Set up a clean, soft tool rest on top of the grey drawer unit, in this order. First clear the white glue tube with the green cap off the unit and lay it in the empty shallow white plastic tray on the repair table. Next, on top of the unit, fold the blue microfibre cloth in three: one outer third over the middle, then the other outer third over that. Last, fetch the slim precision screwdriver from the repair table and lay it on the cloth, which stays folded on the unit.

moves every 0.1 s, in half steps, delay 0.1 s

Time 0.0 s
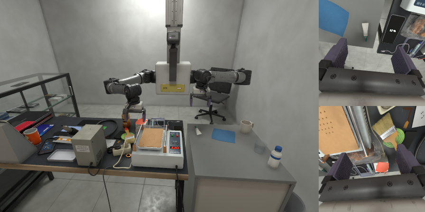C524 R461615449500600500400500510094e412580513 L559600467500600500400500510094e634564498

hold
R500498500 L500498500
R500492500e500492500 L500492500e500492500
R500482500e500482500 L500482500e500482500
R500474500e500474500 L500474500e500474500
R500468500e500468500 L500468500e500468500
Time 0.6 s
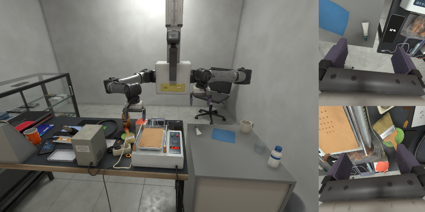C524 R461613449500600500400500510094e412579513 L559598467500600500400500510094e634562498

R500460500e500462500 L500460500e500462500
R500452500e500456500 L500452500e500456500
R500446500e502450499 L499446498e498450501
R500454500e500456500 L499454498e500456500
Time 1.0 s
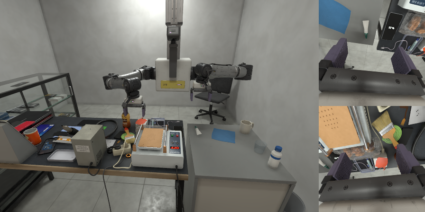C524 R461605449500600500400500510094e412571513 L559590467500600500400500510094e634555498

R500458500e500458500 L500458500e500458500
R500460500e500458500 L501460502e500458500
R502456499e500456500 L500456500e500456500
R500456500e500456500 L500456500e500458500
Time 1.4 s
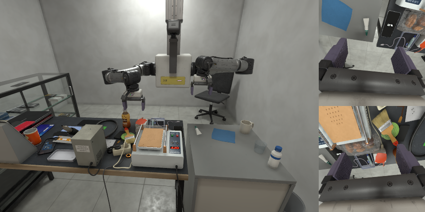C524 R461595449500600500400500510094e412562513 L559580467500600500400500510094e634545498

R500458500e500458500 L500458500e500458500
R500460500e500460500 L500462500e500460500
R500458500e500460500 L500458500e500458500
R500458500e500458500 L500458500e500458500
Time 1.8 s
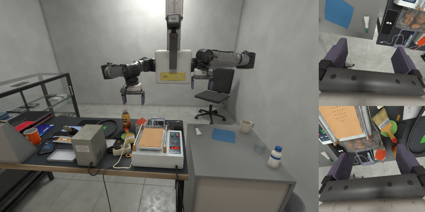C524 R461587449500600500400500510094e412553513 L559571467500600500400500510094e634537498

R500458500e500458500 L500458500e500458500
R500460500e500460500 L500460500e500460500
R500460500e500460500 L500460500e500460500
R500460500e500460500 L500460500e500460500
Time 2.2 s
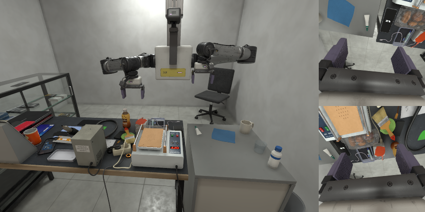C524 R461578449500600500400500510094e412544513 L559563467500600500400500510094e634528498

R500460500e500460500 L500460500e500460500
R500460500e500460500 L500460500e500460500
R500460500e500460500 L500460500e500460500
R500460500e500460500 L500460500e500460500
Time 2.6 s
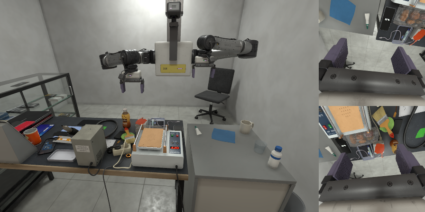C524 R461570449500600500400500510094e412536513 L559554467500600500400500510094e634520498

R500460500e500460500 L500460500e500460500
R500462500e500460500 L500462500e500460500
R500460500e500460500 L500460500e500460500
R500462500e500460500 L500462500e500462500
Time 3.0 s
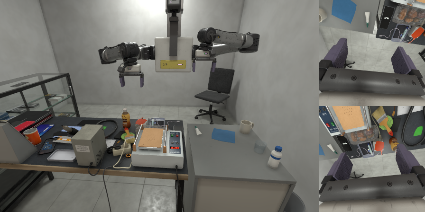C524 R461562449500600500400500510094e412528513 L559546467500600500400500510094e634512498

R500462500e500462500 L500462500e500462500
R500464500e500464500 L500464500e500462500
R500462500e500462500 L500462500e500462500
R500462500e500462500 L500462500e500462500
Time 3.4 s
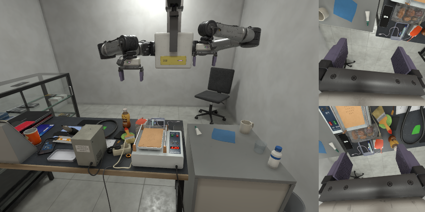C524 R461554449500600500400500510094e412520513 L559538467500600500400500510094e634504498

R500462500e500462500 L500462500e500462500
R500462500e500462500 L500460500e500462500
R500462500e500462500 L500462500e500462500
R500464500e500464500 L500464500e500464500
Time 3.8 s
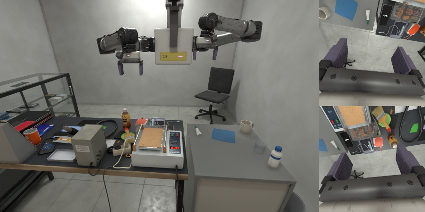C524 R461546449500600500400500510094e412512513 L559530467500600500400500510094e634496498

R500466500e500464500 L500466500e500464500
R500472500e500466500 L500472500e502468499
R500478500e500472500 L500480500e502474499
R500488500 L500490500e500482500
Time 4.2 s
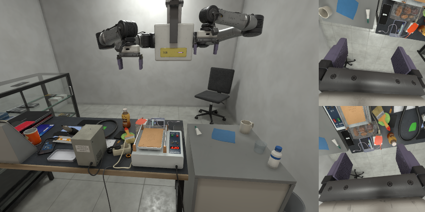C524 R461539449500600500400500510094e412505513 L559523467500600500400500510094e634489498

L500496500e500494500
hold
hold
hold
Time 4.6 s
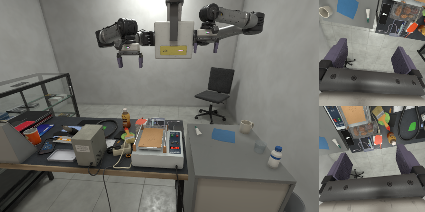C524 R461537449500600500400500510094e412503513 L559522467500600500400500510094e634487498

B501500503
B506500513
B514500529
B523500545
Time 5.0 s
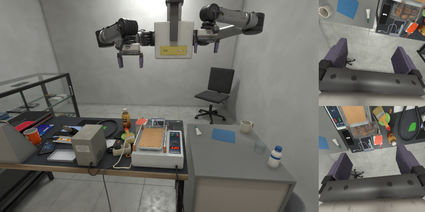C524 R462538448500600500400500508094e412503511 L560522467500600500400500509094e635487499

B530499558
B534498568
B537496574
B537494575
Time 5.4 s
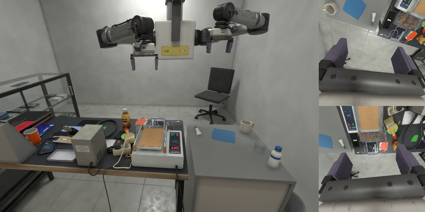C524 R484537428500600500400500493094e425503483 L578522462500600500400500493094e647487505

B535492572
B531491565
B526492555
B519493541
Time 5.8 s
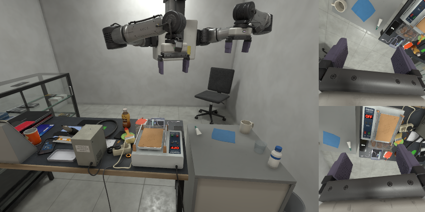C524 R515537408500600500404500473094e446502449 L600522460500600500404500473094e658487517

B511495525
hold
hold
hold
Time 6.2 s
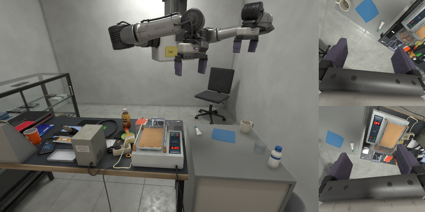C524 R528537401500600500406500465094e456502437 L608522461500600500406500465094e662487522

hold
hold
hold
R505516515
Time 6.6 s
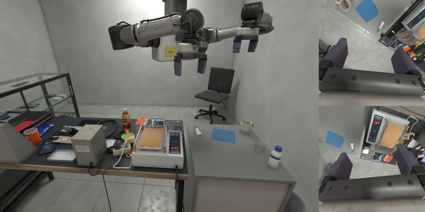C524 R528537402500600500406500465094e455502438 L608522461500600500406500465094e661487522

R513536532
R519558550
R524572564
R526580571
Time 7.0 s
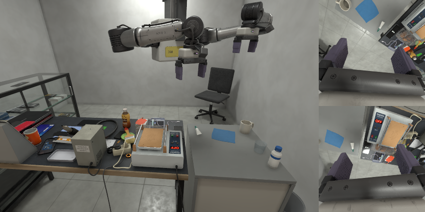C524 R530544407500600500406500465094e455506438 L608522461500600500406500465094e661486522

R528582575
R529582574
R529582574e516540503
R529582574e520542504
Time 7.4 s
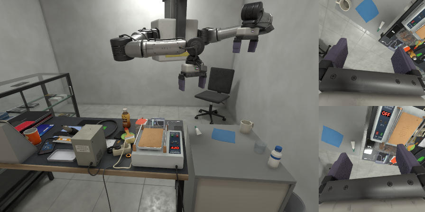C524 R536561422500600500406500465094e456516439 L608522461500600500406500465094e661486522

R527582573e521544506
R527584573
R527582573
R528582575
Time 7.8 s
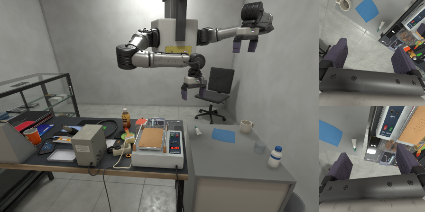C524 R542578438500600500406500465094e460525440 L608522461500600500406500465094e661486522

R528580575
R529582574
R529582573500500500460e540552518
R527582573500504500460e541554522
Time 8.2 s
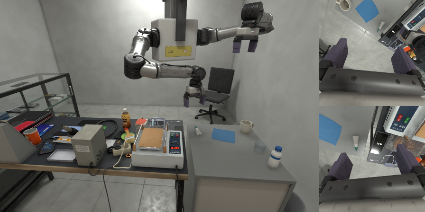C524 R548595453500600500406500465094e467537443 L608522461500600500406500465094e661486522

R527582573500508500460e541558526
R528582575500512500500e541562533
R529582574500514500500e541564539
R529582573499514498460e540562543
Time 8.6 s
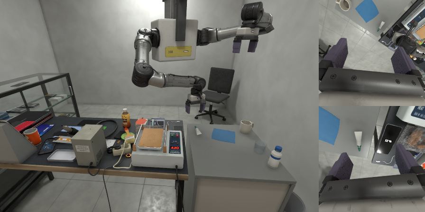C524 R553612468499600500405499470087e476548448 L608522461500600500406500465094e661487522

R527582573499514498464e539562546
R527582573500514500500e540560550
R528582575500514500500e540558556
R529578573500514500500e539554559
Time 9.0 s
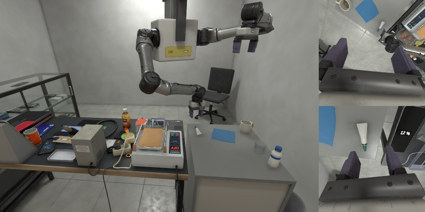C524 R559629483500600500402500480051e485561458 L608522461500600500406500465094e661487522

R525574568500514500500e534548558
R520558552500510500500e526538546
R514540535499506498500e517524532
R508520516
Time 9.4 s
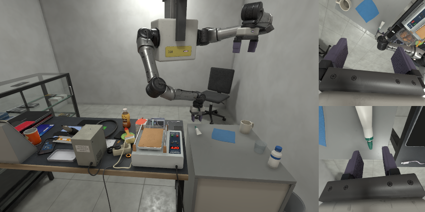C524 R564644497499600500401499489042e492571469 L608522461500600500406500465094e661486522

R502506506500502500500
R500500500
hold
R499502498
R500510487500502500500
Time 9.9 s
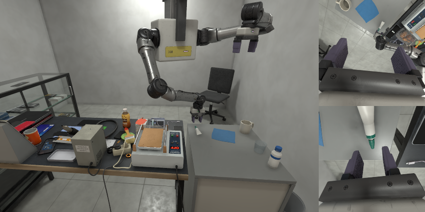C524 R565647499500600500400500491042e494573472 L608522461500600500406500465094e661486522

R501520477500504500500
R502532468499506498500
R502540468499506498500
R501546477502504499500
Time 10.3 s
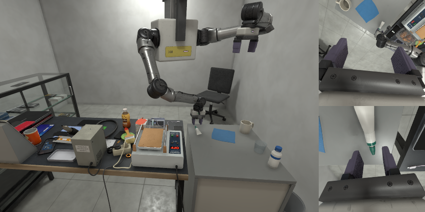C524 R565651495500600500400500493042e493573472 L608522461500600500406500465094e661486522

R501544489
R501538496
R501532497498500501497
R500518500
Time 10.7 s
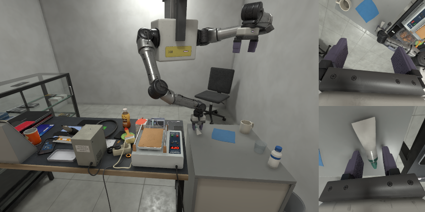C524 R566659492500600501400500495042e495576475 L608522461500600500406500465094e661486522

R501506502
hold
hold
hold
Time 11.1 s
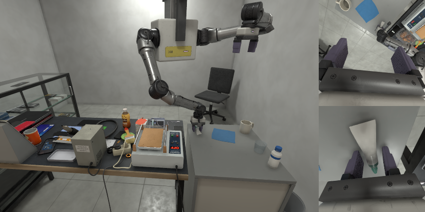C524 R566662492500600500400500495042e495577477 L608522461500600500406500465094e661486522

hold
R499500498500500500497
hold
R500500500500500500497
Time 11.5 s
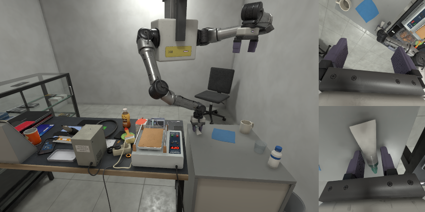C524 R566662492500600500400500495037e495577477 L608522461500600500406500465094e661486522

hold
R500500500500500500497
R500500500
R500500500500500500497
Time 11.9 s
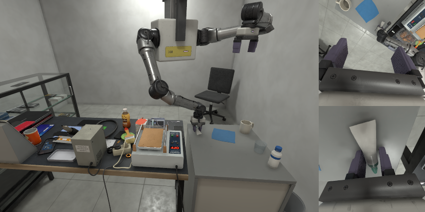C524 R566662492500600500400500495031e495577477 L608522461500600500406500465094e661487522

hold
R500500500500500500497
hold
hold
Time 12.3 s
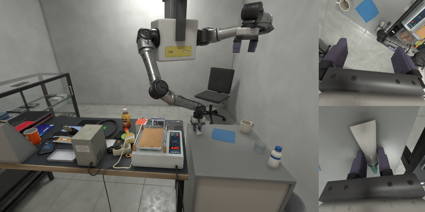C524 R566662492500600500400500495025e495577477 L608522461500600500406500465094e661487522

R500500500500500500497
hold
R500496500e502494493
R500478500e497490484
R497456497500498500500e487484473
R489428491500488500500e474472456
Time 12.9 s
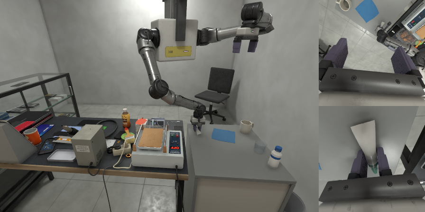C524 R566660492500600500400500495024e495576475 L608522461500600500406500465094e661487522

R475404483500474500500e465456440
R464388476500462500500e457442428
R456382471500452500500e455430422
R454382469500448500500e455424424
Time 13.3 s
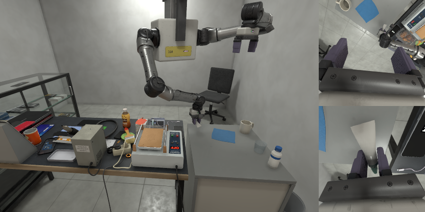C524 R561642489501600500402500479024e489567464 L608522461500600500406500465094e661486522

R451380468501448502500e455418431
R446384466501446502500e452414438
R443386462501444502500e445408443
R435396457501444502500e435408450
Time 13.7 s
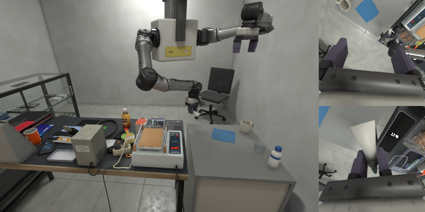C524 R551618483501600500416500445024e479551450 L608522461500600500406500465094e661486522

R426406451501444502500e423410461
R416420446501446502500e408410470
R408432440501446502500e397414484
R402444436500448500500e384422499
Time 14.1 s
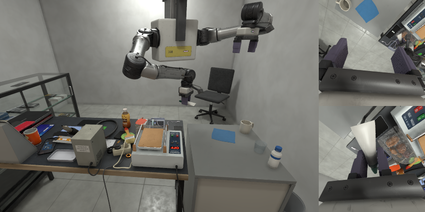C524 R536598473500600500444500417024e463532442 L608522461500600500406500465094e661487522

R397456432500450500500e378430514
R392470431501452502500e376440527
R391480427501454502500e384450539
R389488428501454502500e390458548
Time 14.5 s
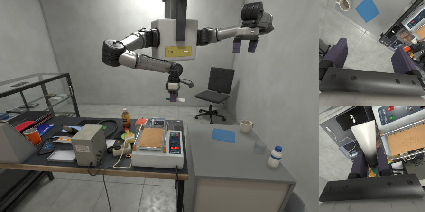C524 R515588459500600500477500403024e439518444 L608522461500600500406500465094e661487522

R389492428500456500500e394462555
R389492428500456500500
R389492428500456500500
R388492426500454500500
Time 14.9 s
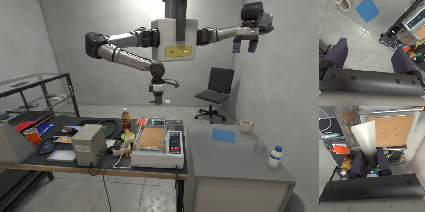C524 R493586445500600501508501400024e417510455 L608522461500600500406500465094e661487522

R389492428498454501500
R390492425498454501500
R391492427499456503500
R391492427501456502500e472488531
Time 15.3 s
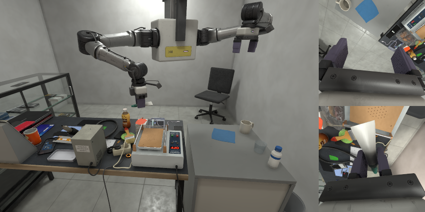C524 R469585430500600500539500408024e404507467 L608522461500600500406500465094e661487522

R391492429500456500500e477488527
R399492433498458501500
R411494442498462501500
R434496455500472500500
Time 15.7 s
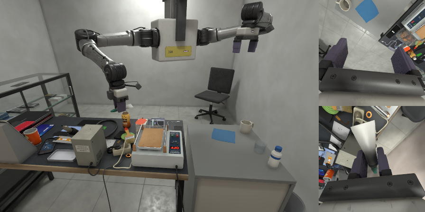C524 R447583415500600500565500424024e399505473 L608522461500600500406500465094e661486522

R454496469500480500500
R478498484
hold
R500500500
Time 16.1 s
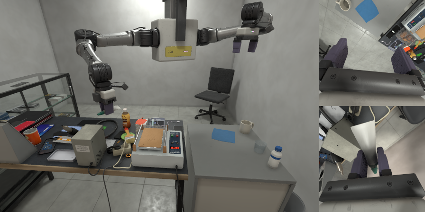C524 R437582408500600500575500434024e398505474 L608522461500600500406500465094e661486522

hold
hold
hold
B501500497
B506497491
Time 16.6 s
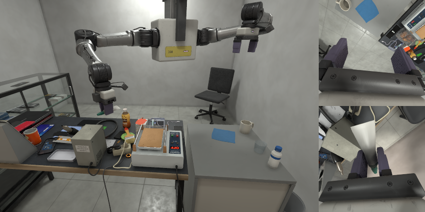C524 R437582408500600500575500434024e398506474 L608522461500600500406500465094e661486522

B514493480
B523489469
B531486459
B539484450
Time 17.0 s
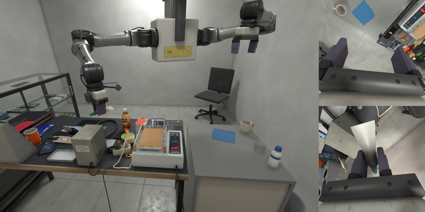C524 R426582407500600500571500430024e393506475 L601522449500600500404500471094e659486510

B547483441
B554482433
B560482427
B565484423
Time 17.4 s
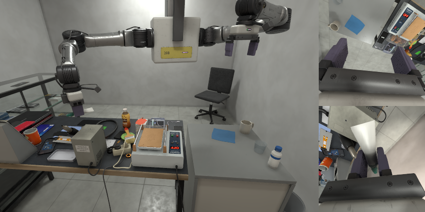C524 R401582405500600500558500418024e381506477 L580522416500600500401500488094e648486469

B569488420
B572491418
R502500499 B573495416
B572500417
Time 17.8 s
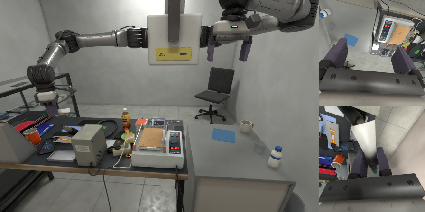C524 R372582407500600500537500407024e369506482 L549522376500600500401500511094e627486413

B570504420
B566507424
B560510429
B553512435
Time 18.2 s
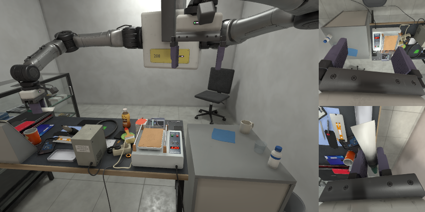C524 R352582414500600500515500401024e364506489 L517522344500600500406500534094e600486362

B545513443
B538513451
B529511461
B522509470
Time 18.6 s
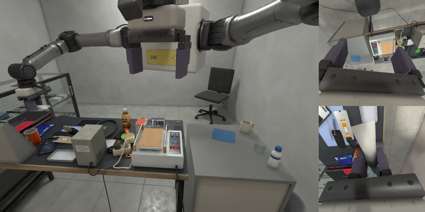C524 R343582422500600500500500400024e367506494 L495522327500600500412500548094e578486330

B513506481
hold
hold
hold
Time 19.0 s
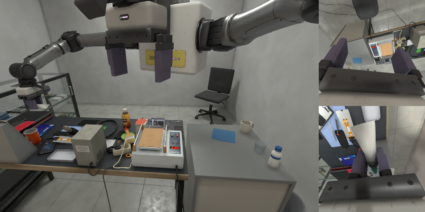C524 R341582425500600500495500400024e369506496 L489522323500600500415500552094e569486319

hold
hold
hold
hold
R506520498
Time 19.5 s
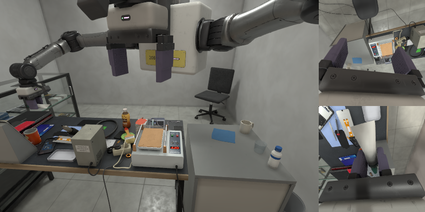C524 R341582426500600500495500400024e369506496 L489522323500600500415500552094e570486320

R512546498
R520576497
R524592496500502500500
R527604497
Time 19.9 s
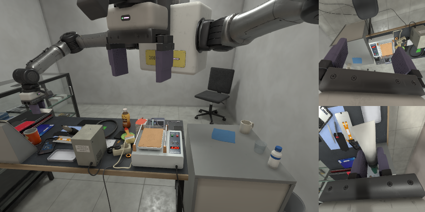C524 R344591425500600500495500400024e368508494 L489522323500600500415500552094e570486319

R527608497
R525608498e497536454
R522608497e499540448
R520608495e504548448
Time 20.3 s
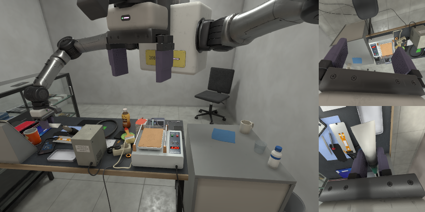C524 R349613425500600500494500400024e367515485 L489522323500600500415500552094e570487319

R518610498e509558444
R515610499
R510608499
R508598499
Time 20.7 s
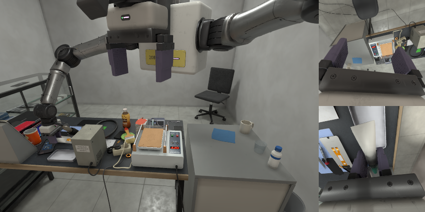C524 R352635424500600500494500400024e369527474 L489522323500600500415500552094e570486319

R508584499
R504562501
R500544500
R498532501
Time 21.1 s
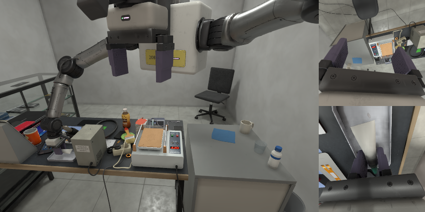C524 R354653424500600500494500400024e374540466 L489522323500600500415500552094e570486319

R500528500498500501514
hold
R500506500
Re497496492
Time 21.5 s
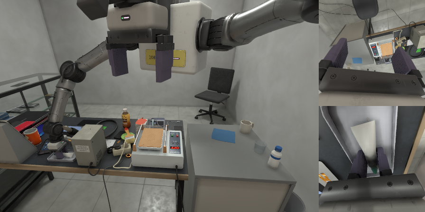C524 R354659424500600500494500400029e376545464 L489522323500600500415500552094e570486319

hold
hold
hold
hold
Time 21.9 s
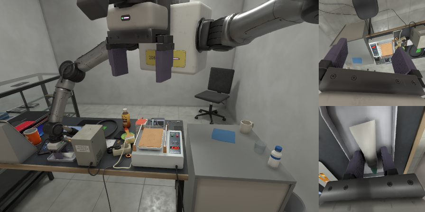C524 R354659424500600499494499400038e376545463 L489522323500600500415500552094e570486319

R500480500
R498456501
R492430503
R491418511502502499497
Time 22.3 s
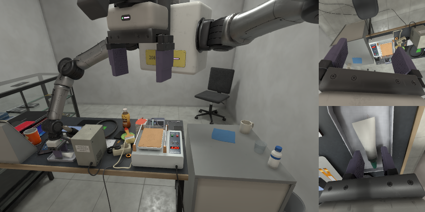C524 R354653424500600499494499400038e374541465 L489522323500600500415500552094e570486319

R487430542502508499500
R481458574500514500500
R478484598500518500500
R480500602500518500497e500480561
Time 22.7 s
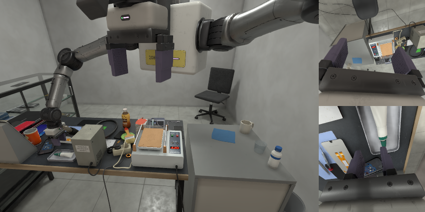C524 R351641434500600500487500401035e370530477 L489522323500600500415500552094e570486319

R480506602500518500500e502484554
R478506603500518500497
R477506605500518500500
R478506603502518499497
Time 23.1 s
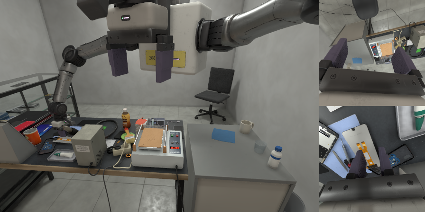C524 R346642456500600500475500403029e370526489 L489522323500600500415500552094e570487319

R478506598502518499500
R480504589500516500497
R485504573500512500500
R489504548500508500497
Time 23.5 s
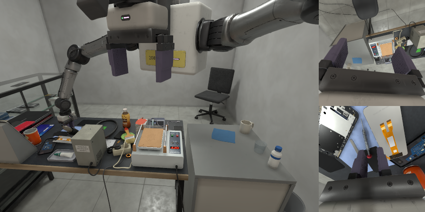C524 R342643475500600500463500407023e372525498 L489522323500600500415500552094e570487319

R495502523
R498500507500502500497
hold
hold
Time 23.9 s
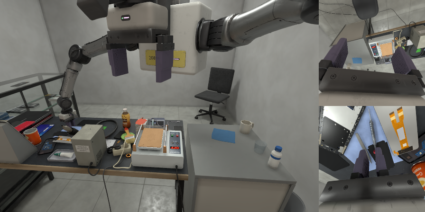C524 R341643480500600500461500408017e373525501 L489522323500600500415500552094e570487319

R504518494
R509536489
R512550485
R511552488498500501500
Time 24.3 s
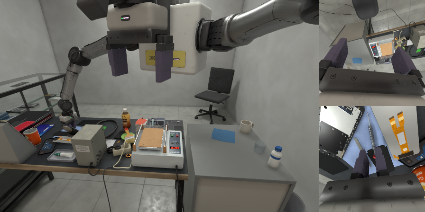C524 R342648478500600500461500408017e373528499 L489522323500600500415500552094e570487319

R506546494e507540470
R503538497
R499530496
R500528500
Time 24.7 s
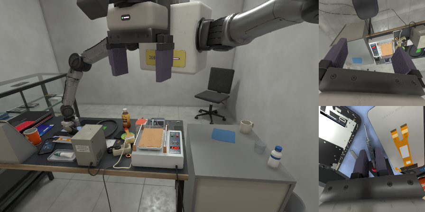C524 R343657477500600499461500408017e374536493 L489522323500600500415500552094e570486319

R500516500
hold
R500502500
R500502500500500500483
hold
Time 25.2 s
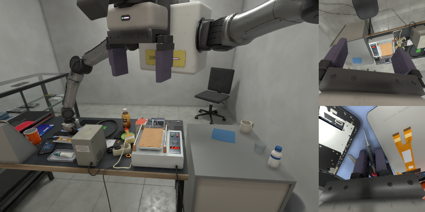C524 R343660477500600500461500408017e376540492 L489522323500600500415500552094e570486319

hold
hold
hold
hold
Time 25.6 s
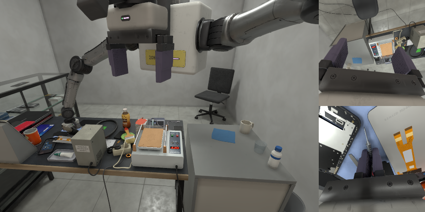C524 R343660477500600500461500408008e376540492 L489522323500600500415500552094e570486319

R501498497 L501502502500500500460
R501478497 L501518510500498500460
R501452497500502500500 L500540519500498500460
R504422492500508500500 L500566532500496500500
R514402485500514500500 L501582540500494500460
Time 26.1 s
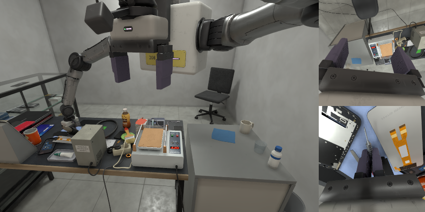C524 R343653476500600500460500408008e374535494 L489527326500600500414500551087e570488319

R523394475500520500500 L503588546500494500460
R528394469499524498500 L503590546500494500460
R531394466499526498500 L501592546500494500466
R530392464500528500500 L501592546500494500500
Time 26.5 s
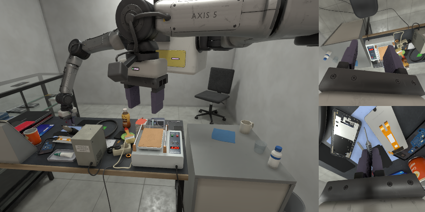C524 R348632471500600500447499415008e373518504 L489546335500600500412500547051e569497318

R530394464502528499500 L501590546500494500500e489542498
R531396462501528497500 L503590546500494500500e483538499
R538400456499528498500 L502590544500494500500
R544406449500530500500 L502590544500494500500
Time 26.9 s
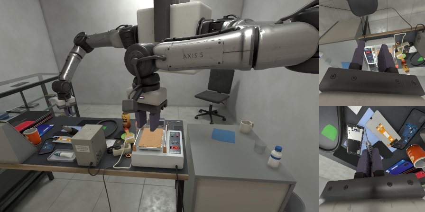C524 R354610464500600500431500427008e377508516 L490565344500600500410500543030e566506318

R550414441500530500500 L503590546501494502500
R555424433499532498500 L503590546501494502500
R563436426499532498500 L503592546500494500500
R568448420500532500500 L500590544500494500500
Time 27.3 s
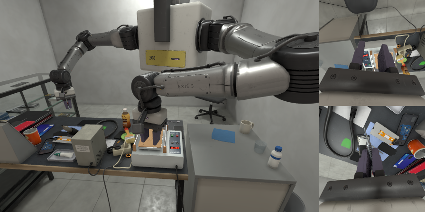C524 R365593451500600500417499444008e379505521 L490583354500600500408500539030e563518319

R570462415502532499500 L503592546500494500500e475558515
R572474414499532498500 L502590544500494500500
R574480412499530498500e465512421 L502588544500494500500
R574484414500530500500e467510408 L501582542500494500500
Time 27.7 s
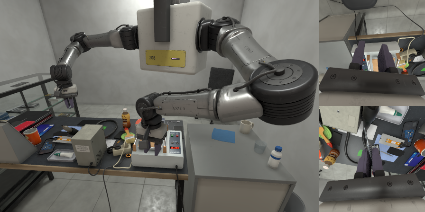C524 R380586434500600500407500464008e374507511 L490602363500600500406500535030e558530322

R570484415500530500500 L501566535500496500500
R569488422499528498500 L501546523
R555490437499522498500 L502524512500498500500
R538494456500514500500 L501510504
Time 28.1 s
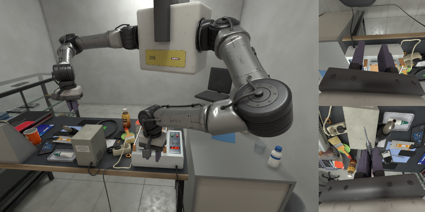C524 R394583417500600500401500483008e368510492 L491615370500600500405500533030e555541326

R518498477500508500500
R506498492
hold
hold
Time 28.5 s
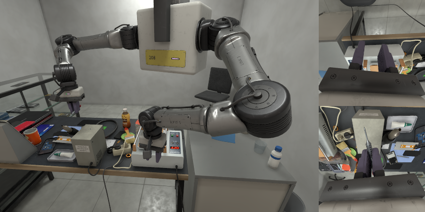C524 R397582413500600500401500489008e367511484 L491615370500600500405500532030e554542327

hold
B499499504
B497499510
B495498518
L503500501 B494497525
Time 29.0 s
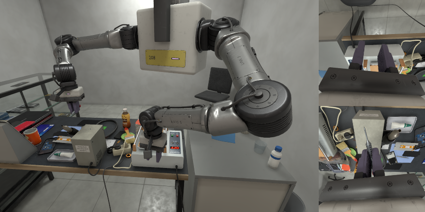C524 R398582412500600500401500487008e366511483 L492615370500600500405500531030e556542327

B492496533
B490496540
B488495546
B486494553
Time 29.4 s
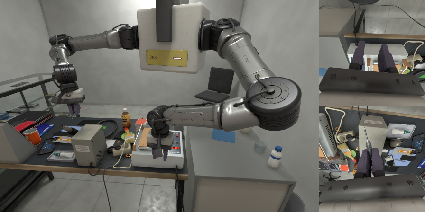C524 R402582405500600500402500479008e365511473 L499615372500600500403500522030e567542335

B483494559
B481495564
B478495569
B476495574
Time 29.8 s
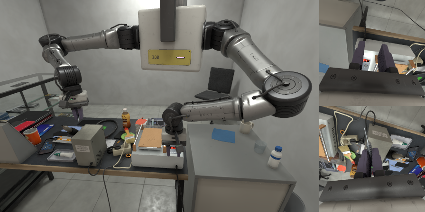C524 R412582394500600500407500463008e364511455 L514615377500600500400500506030e586542352

B474496578
B473498581
B471499584
B470501586
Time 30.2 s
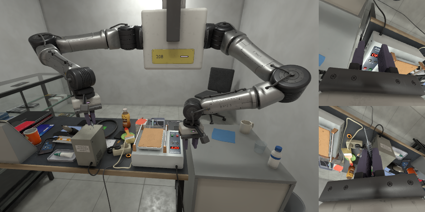C524 R430582384500600500418500443008e370511433 L533615389500600500401500484030e610542381

B469503588
B469505589
B469507590
B470509589
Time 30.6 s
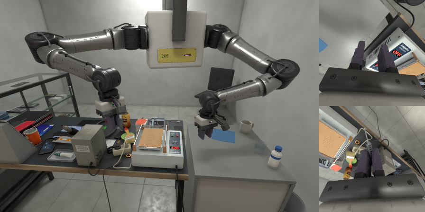C524 R456582378500600500434500425008e386511410 L555615409500600500408500460030e631542420

B471510587
B472512585
R498500501 B474513583
B476514581
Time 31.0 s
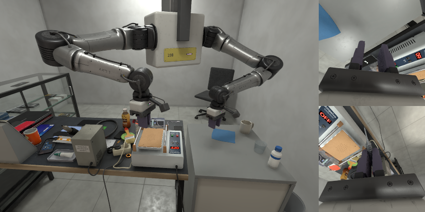C524 R486582378500600500455500411008e409511392 L573615433500600500421500438030e644542463

B479515577
B482515572
B483514568
B485513563
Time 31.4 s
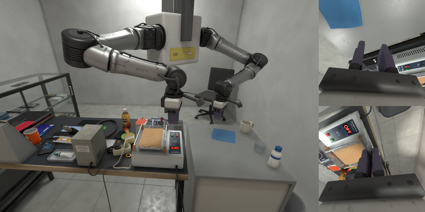C524 R514582385500600500476500403008e437511381 L588615458500600500437500422030e650542502

B488512557
B491511551
B492510545
B493509538
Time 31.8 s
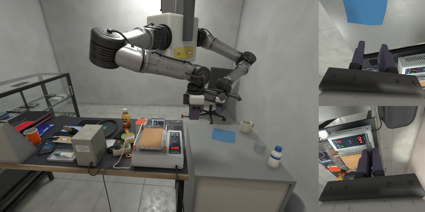C524 R536582393500600500493500400008e460511376 L596615477500600500451500413030e650542531

B495507531
B497505523
B498503516
B499502508
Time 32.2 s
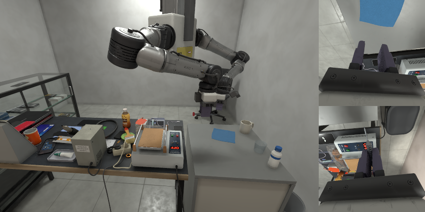C524 R547582399500600500502500400008e473511375 L599615488500600500459500409030e648542547

hold
hold
hold
hold
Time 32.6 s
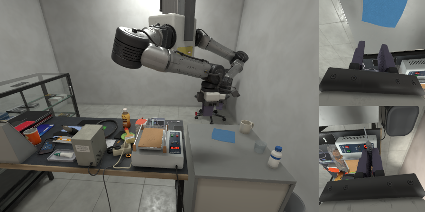C524 R549582400500600500504500400008e475511375 L600615489500600500461500408030e648542549

hold
L508518499
L516538499
L526564502500498500500
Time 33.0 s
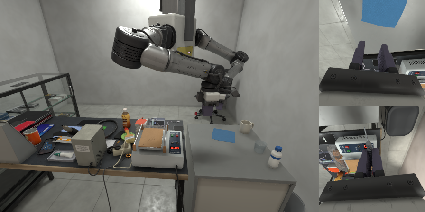C524 R549582400500600500504500400008e475511375 L600616489500600500460500408030e648542549

L532580502
L538592500500498500500e484530501
L540594499e482530496
L540594499500498500500e479534494
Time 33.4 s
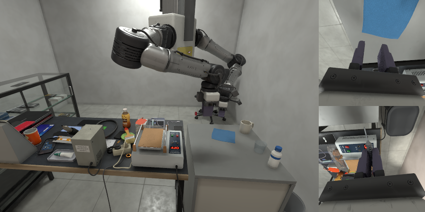C524 R549582400500600500504500400008e475511375 L606632489500600501461501408030e645548551

L536590500e477536493
L528576501e478532493
L521560499497498499500e480526492
L515550499e482522491
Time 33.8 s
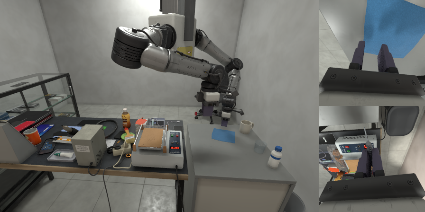C524 R549582400500600500504500400008e475511375 L614650489500600501462501407030e640555549

L506544500
L502536499
L500528500
L500520500
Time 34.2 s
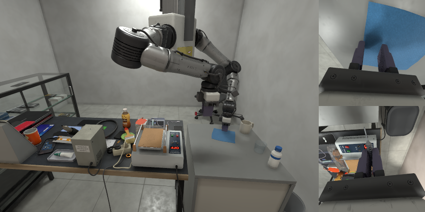C524 R549582400500600500504500400008e475511375 L616660489500600500463500407030e636560547

L500514500
L500508500
hold
hold
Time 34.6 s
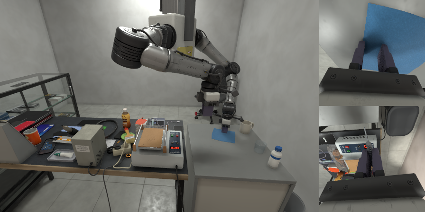C524 R549582400500600500504500400008e475511375 L616662489500600500463500407030e635561547

L500506500500500500497
hold
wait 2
L499506503500500500497
L499506503
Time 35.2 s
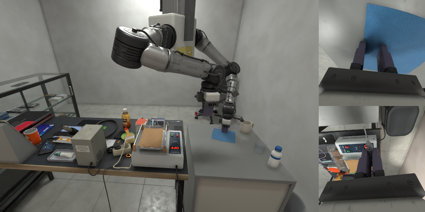C524 R549582400500600500504500400008e475511375 L616662489500600500463500407025e635561546

L499506503500500500497
hold
L499506503500500500497
hold
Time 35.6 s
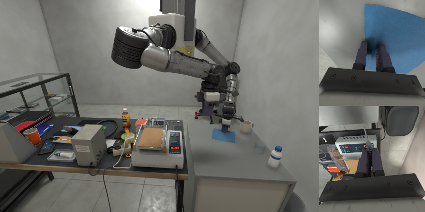C524 R549582400500600500504500400008e475511375 L616662489500600500463500407019e635561546

L498506501500500500497
hold
L498506501500500500497
hold
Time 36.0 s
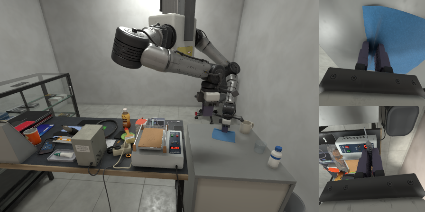C524 R549582400500600500504500400008e475511375 L616662489500600500463500407014e635561546

L499506503500500500497
hold
L499506503500500500497
hold
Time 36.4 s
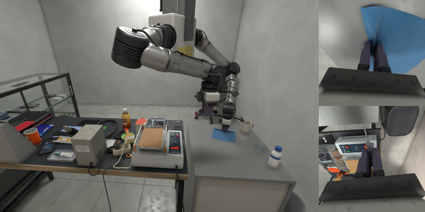C524 R549582400500600500504500400008e475511375 L616662489500600500463500407007e635561546

L498506501500500500497
hold
hold
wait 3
L496498501504500499500
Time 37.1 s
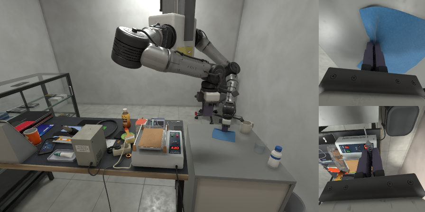C524 R549582400500600500504500400008e475511375 L616662489500600500463500407002e635561546

L494484496511500496500
L494472487519500494500
L493468479527500491500
L492476475530500488500e485490431
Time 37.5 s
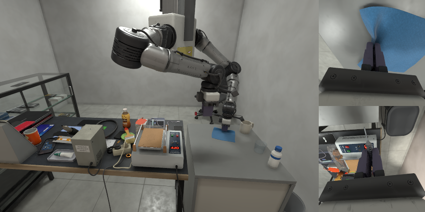C524 R549582400500600500504500400008e475511375 L615658488503599509463510408002e635560543

L489486474532500487500
L488496472532500487500
L489506474532500487500
L490516478527500491500
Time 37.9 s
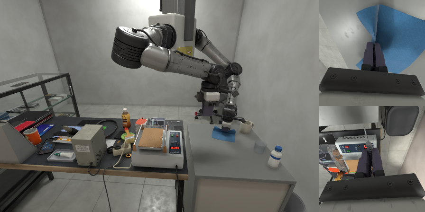C524 R549582400500600500504500400008e475511375 L613656482512594531465533412002e630560529

L494520487
L496518495504500499511
hold
hold
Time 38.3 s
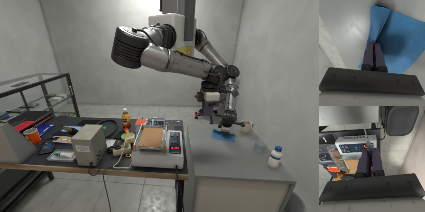C524 R549582400500600500504500400008e475511375 L612660480515591540466542416002e622563520

L502500499
hold
hold
L497500492
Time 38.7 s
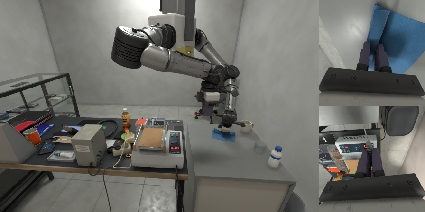C524 R549582400500600500504500400008e475511375 L612660480515591539466542416013e621563520

L491498480
L485496469498500501500
L487492467494500502500
L488486472487500504517
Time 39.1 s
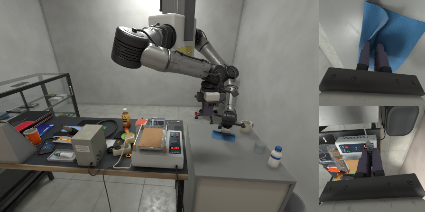C524 R549582400500600500504500400008e475511375 L610659475515591538466541415013e619564518

L494476481475500508500e539480521
L496474489468500513500
L501476496465500514500
L499482498465500514500
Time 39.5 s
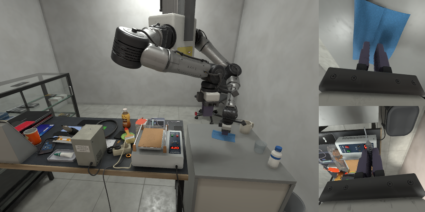C524 R549582400500600500504500400008e475511375 L608655472508597522464523410016e625561521

L500482500465500514500
L499486498472500512500
L500492500
hold
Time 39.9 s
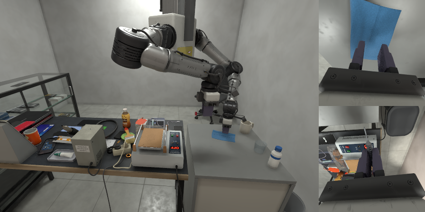C524 R549582400500600500504500400008e475511375 L609651472500600500463500407030e633559533

hold
hold
L496512489
L491524473
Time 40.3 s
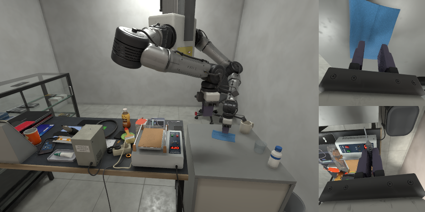C524 R549582400500600500504500400008e475511375 L608651471500600500463500407030e633559534

L487534467
L488536470e468516467
L492536484
L497530492
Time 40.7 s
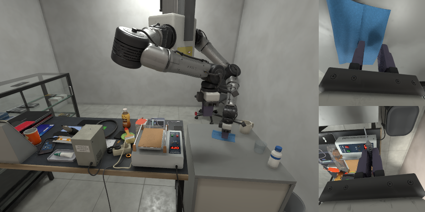C524 R549582400500600500504500400008e475511375 L606658465500600500463500407030e627562528

L500524500
L500516500
hold
L501506502500500500497
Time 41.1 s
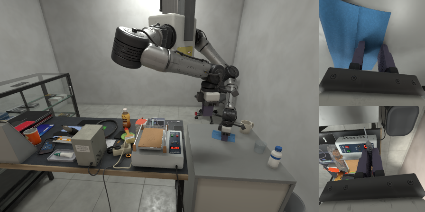C524 R549582400500600500504500400008e475511375 L606662465500600500463500407030e624565526

hold
hold
hold
hold
L501506502500500500497
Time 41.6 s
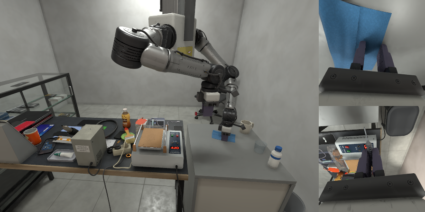C524 R549582400500600500504500400008e475511375 L606662464500600500463500407027e624565526

hold
L501506504502500499497
hold
L499506504500500500497
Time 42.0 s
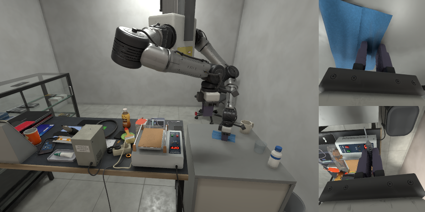C524 R549582400500600500504500400008e475511375 L606662464500600500462500407022e624565526

hold
L499506504502498499497
hold
L499506504500500500497
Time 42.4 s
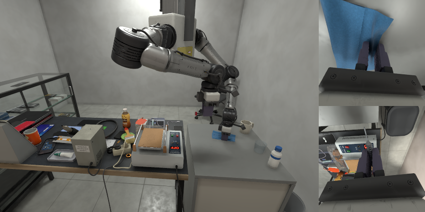C524 R549582400500600500504500400008e475511375 L606662464500600500463500407016e624565526

hold
L501506504500500500497
L501506504502500499500
L501506504502500499497
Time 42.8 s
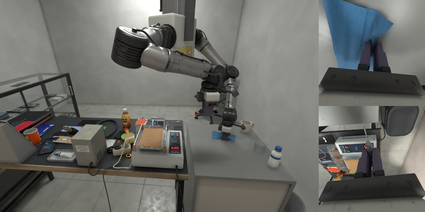C524 R549582400500600500504500400008e475511375 L606662464500600499463499407010e624565526

hold
L499506504500500500497
hold
hold
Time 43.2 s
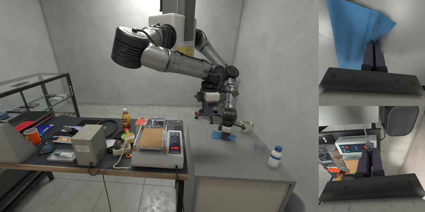C524 R549582400500600500504500400008e475511375 L606662464500600500463500407002e624565526

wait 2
L499504504500500500507
L501492508492500503500
L504478513485500505500
L508470518478500510500
L511472521472500512500e542484568
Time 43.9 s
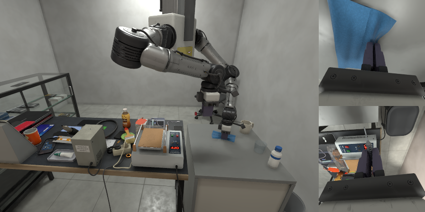C524 R549582400500600500504500400008e475511375 L606660466498600495463494407002e627564530

L512482528468500513500e536490574
L512490534468500513500e526494578
L513500538470500512500
L514508535474500511500
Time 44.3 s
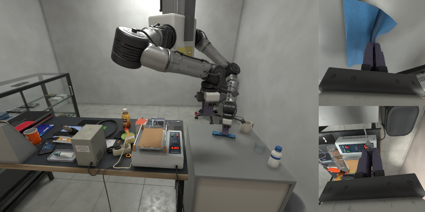C524 R549582400500600500504500400008e475511375 L609656471490596474464472411002e634562545

L509516527481500506500
L505520515489500504511
L502514506
hold
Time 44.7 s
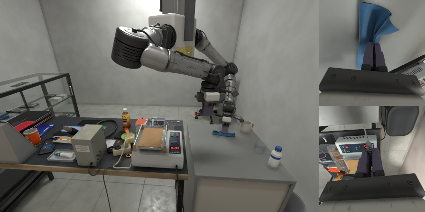C524 R549582400500600500504500400008e475511375 L611659477485591461466458416002e634563554

hold
L501500502
L504496511
L510492524502500499500
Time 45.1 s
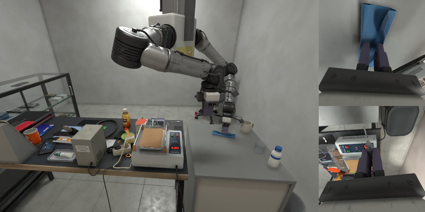C524 R549582400500600500504500400008e475511375 L611659477484591461466458416013e634563555

L513482533508500497500
L513474533513500496517
L501468523521500493500
L492466513528500488500
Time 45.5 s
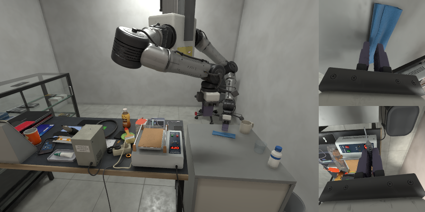C524 R549582400500600500504500400008e475511375 L613656483486593465465462414013e637561559

L480462503533500487500e512482460
L474460498535500486500e510482444
L475462496533500487500
L477468495530500488500
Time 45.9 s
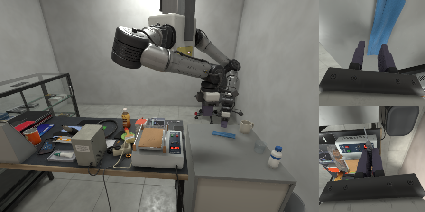C524 R549582400500600500504500400008e475511375 L610648485495599486463485408030e640557553

L485482499519500494500
hold
L501500502502500499500
hold
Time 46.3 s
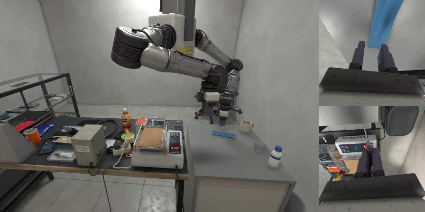C524 R549582400500600500504500400008e475511375 L607644484500600500463500407030e639556546

hold
hold
hold
R511510515500502500500 L506490513500500500540
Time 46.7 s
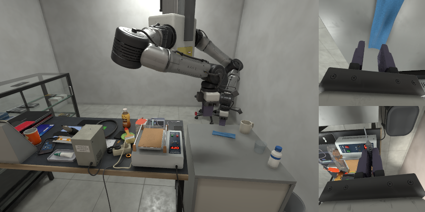C524 R549582400500600500504500400008e475511375 L607644484500600500463500407030e639556546

R525522531500506500500 L515476526500500500540
R543536553500508500500 L529460547500500500540
R556546565500510500500 L535450560500500500540
R561552574500512500500 L536442568501500502540e533448571
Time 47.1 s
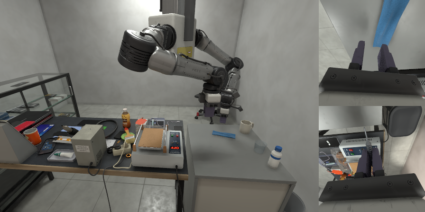C524 R554586405500600500500500400008e483514374 L610639489500600500463500407035e642552552

R562552576500514500500 L536440570501500502540e530444576
R562552576500514500500 L536440570500500500540e524444578
R562552576502512499500 L536442570500500500532e519444580
R562552576502512499500 L537438572
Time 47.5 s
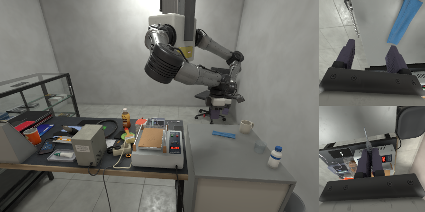C524 R567597421499600500491500400008e504524376 L617627503500600500463500407071e648542568

R562552576499512498500e593550538 L538440569
R562552576499514498500 L535442566
R562552576500514500500 L531448561
R561552574500514500500 L524460547
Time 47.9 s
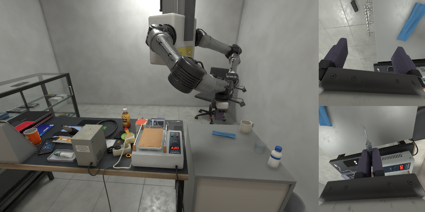C524 R579608436500600500482500402008e523535383 L625615517500600500463500407094e650530585

R562552576500512500500 L517474532
R561552574499512498500e571546567 L510486516
R560554572499512498500e566544570
R558558571500514500500e559546575
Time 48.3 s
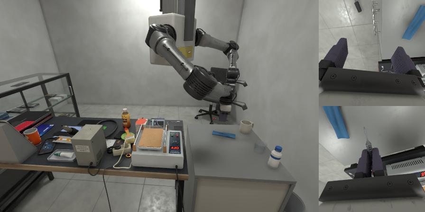C524 R592619452500600500473500404008e539546396 L629608525500600500463500407094e648524595

R554564571502514499500e550548580
R548572566502510499500
R543582559499506498500
R531592547
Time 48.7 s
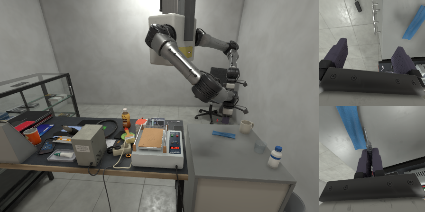C524 R604632466500600501464500407008e550556413 L629608525500600500463500407094e649524595

R519596538
R510584524
R505566515e507524551
R504546507
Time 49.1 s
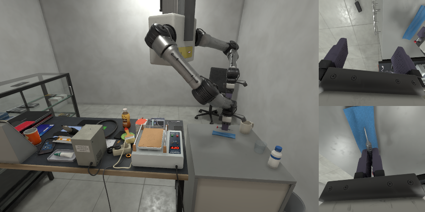C524 R609651475500600500463500407008e553566429 L629608525500600500463500407094e648524595

R503534501
R500528500
R497524499500500500510
R500514500500500500508
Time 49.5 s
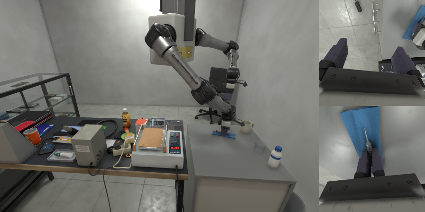C524 R609659476500600500463500407008e554568435 L629608525500600500463500407094e648524595

hold
hold
hold
hold
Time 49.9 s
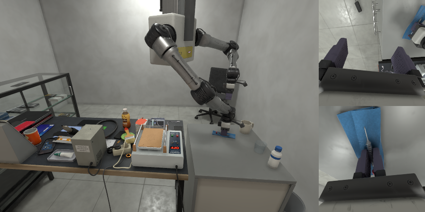C524 R609661476500600500463500407015e554569437 L629608525500600500463500407094e648524595

hold
hold
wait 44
R499482498
R499464498500500500540
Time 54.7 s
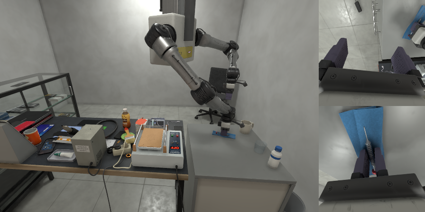C524 R609661476500600500463500407016e554569437 L629608525500600500463500407094e648524595

R494448496500500500540
R486444496500500500540
R475444496500500500540e493476449
R467448496500500500540
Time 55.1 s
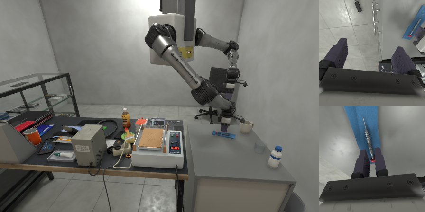C524 R607650476501600500463500407018e553566429 L629608525500600500463500407094e648524595

R462450494501500502540
R460452495501500502540
R462450494500500500540
R462450494500500500540
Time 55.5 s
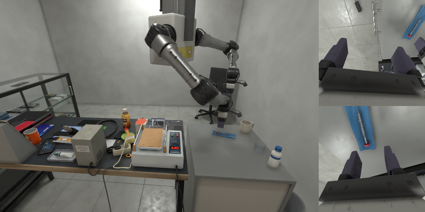C524 R599640474500600500463500407054e550562419 L629608525500600500463500407094e648524595

R462450494500500500539
R463452496e488478466
R469458496
R475468496
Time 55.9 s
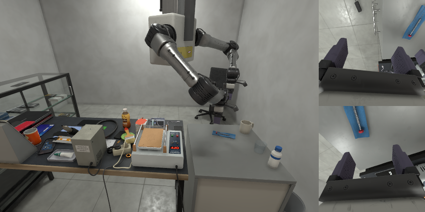C524 R592629473501600500463500407084e546558411 L629608525500600500463500407094e648524595

R485484499
R496494499
hold
hold
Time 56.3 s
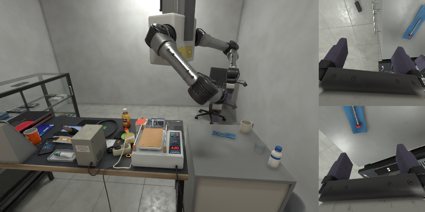C524 R589626473501600500463500407094e545556408 L629608525500600500463500407094e648524595

hold
hold
hold
hold
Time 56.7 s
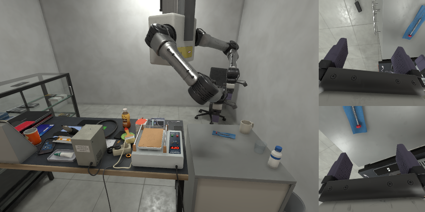C524 R589626473500600500463500407094e545556408 L629608525500600500463500407094e648524595

hold
hold
hold
hold
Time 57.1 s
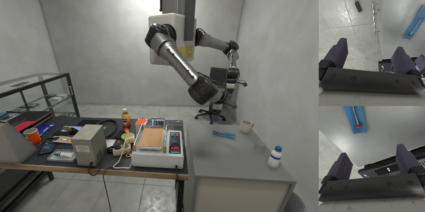C524 R589626473500600500463500407094e545556408 L629608525500600500463500407094e648524595

done
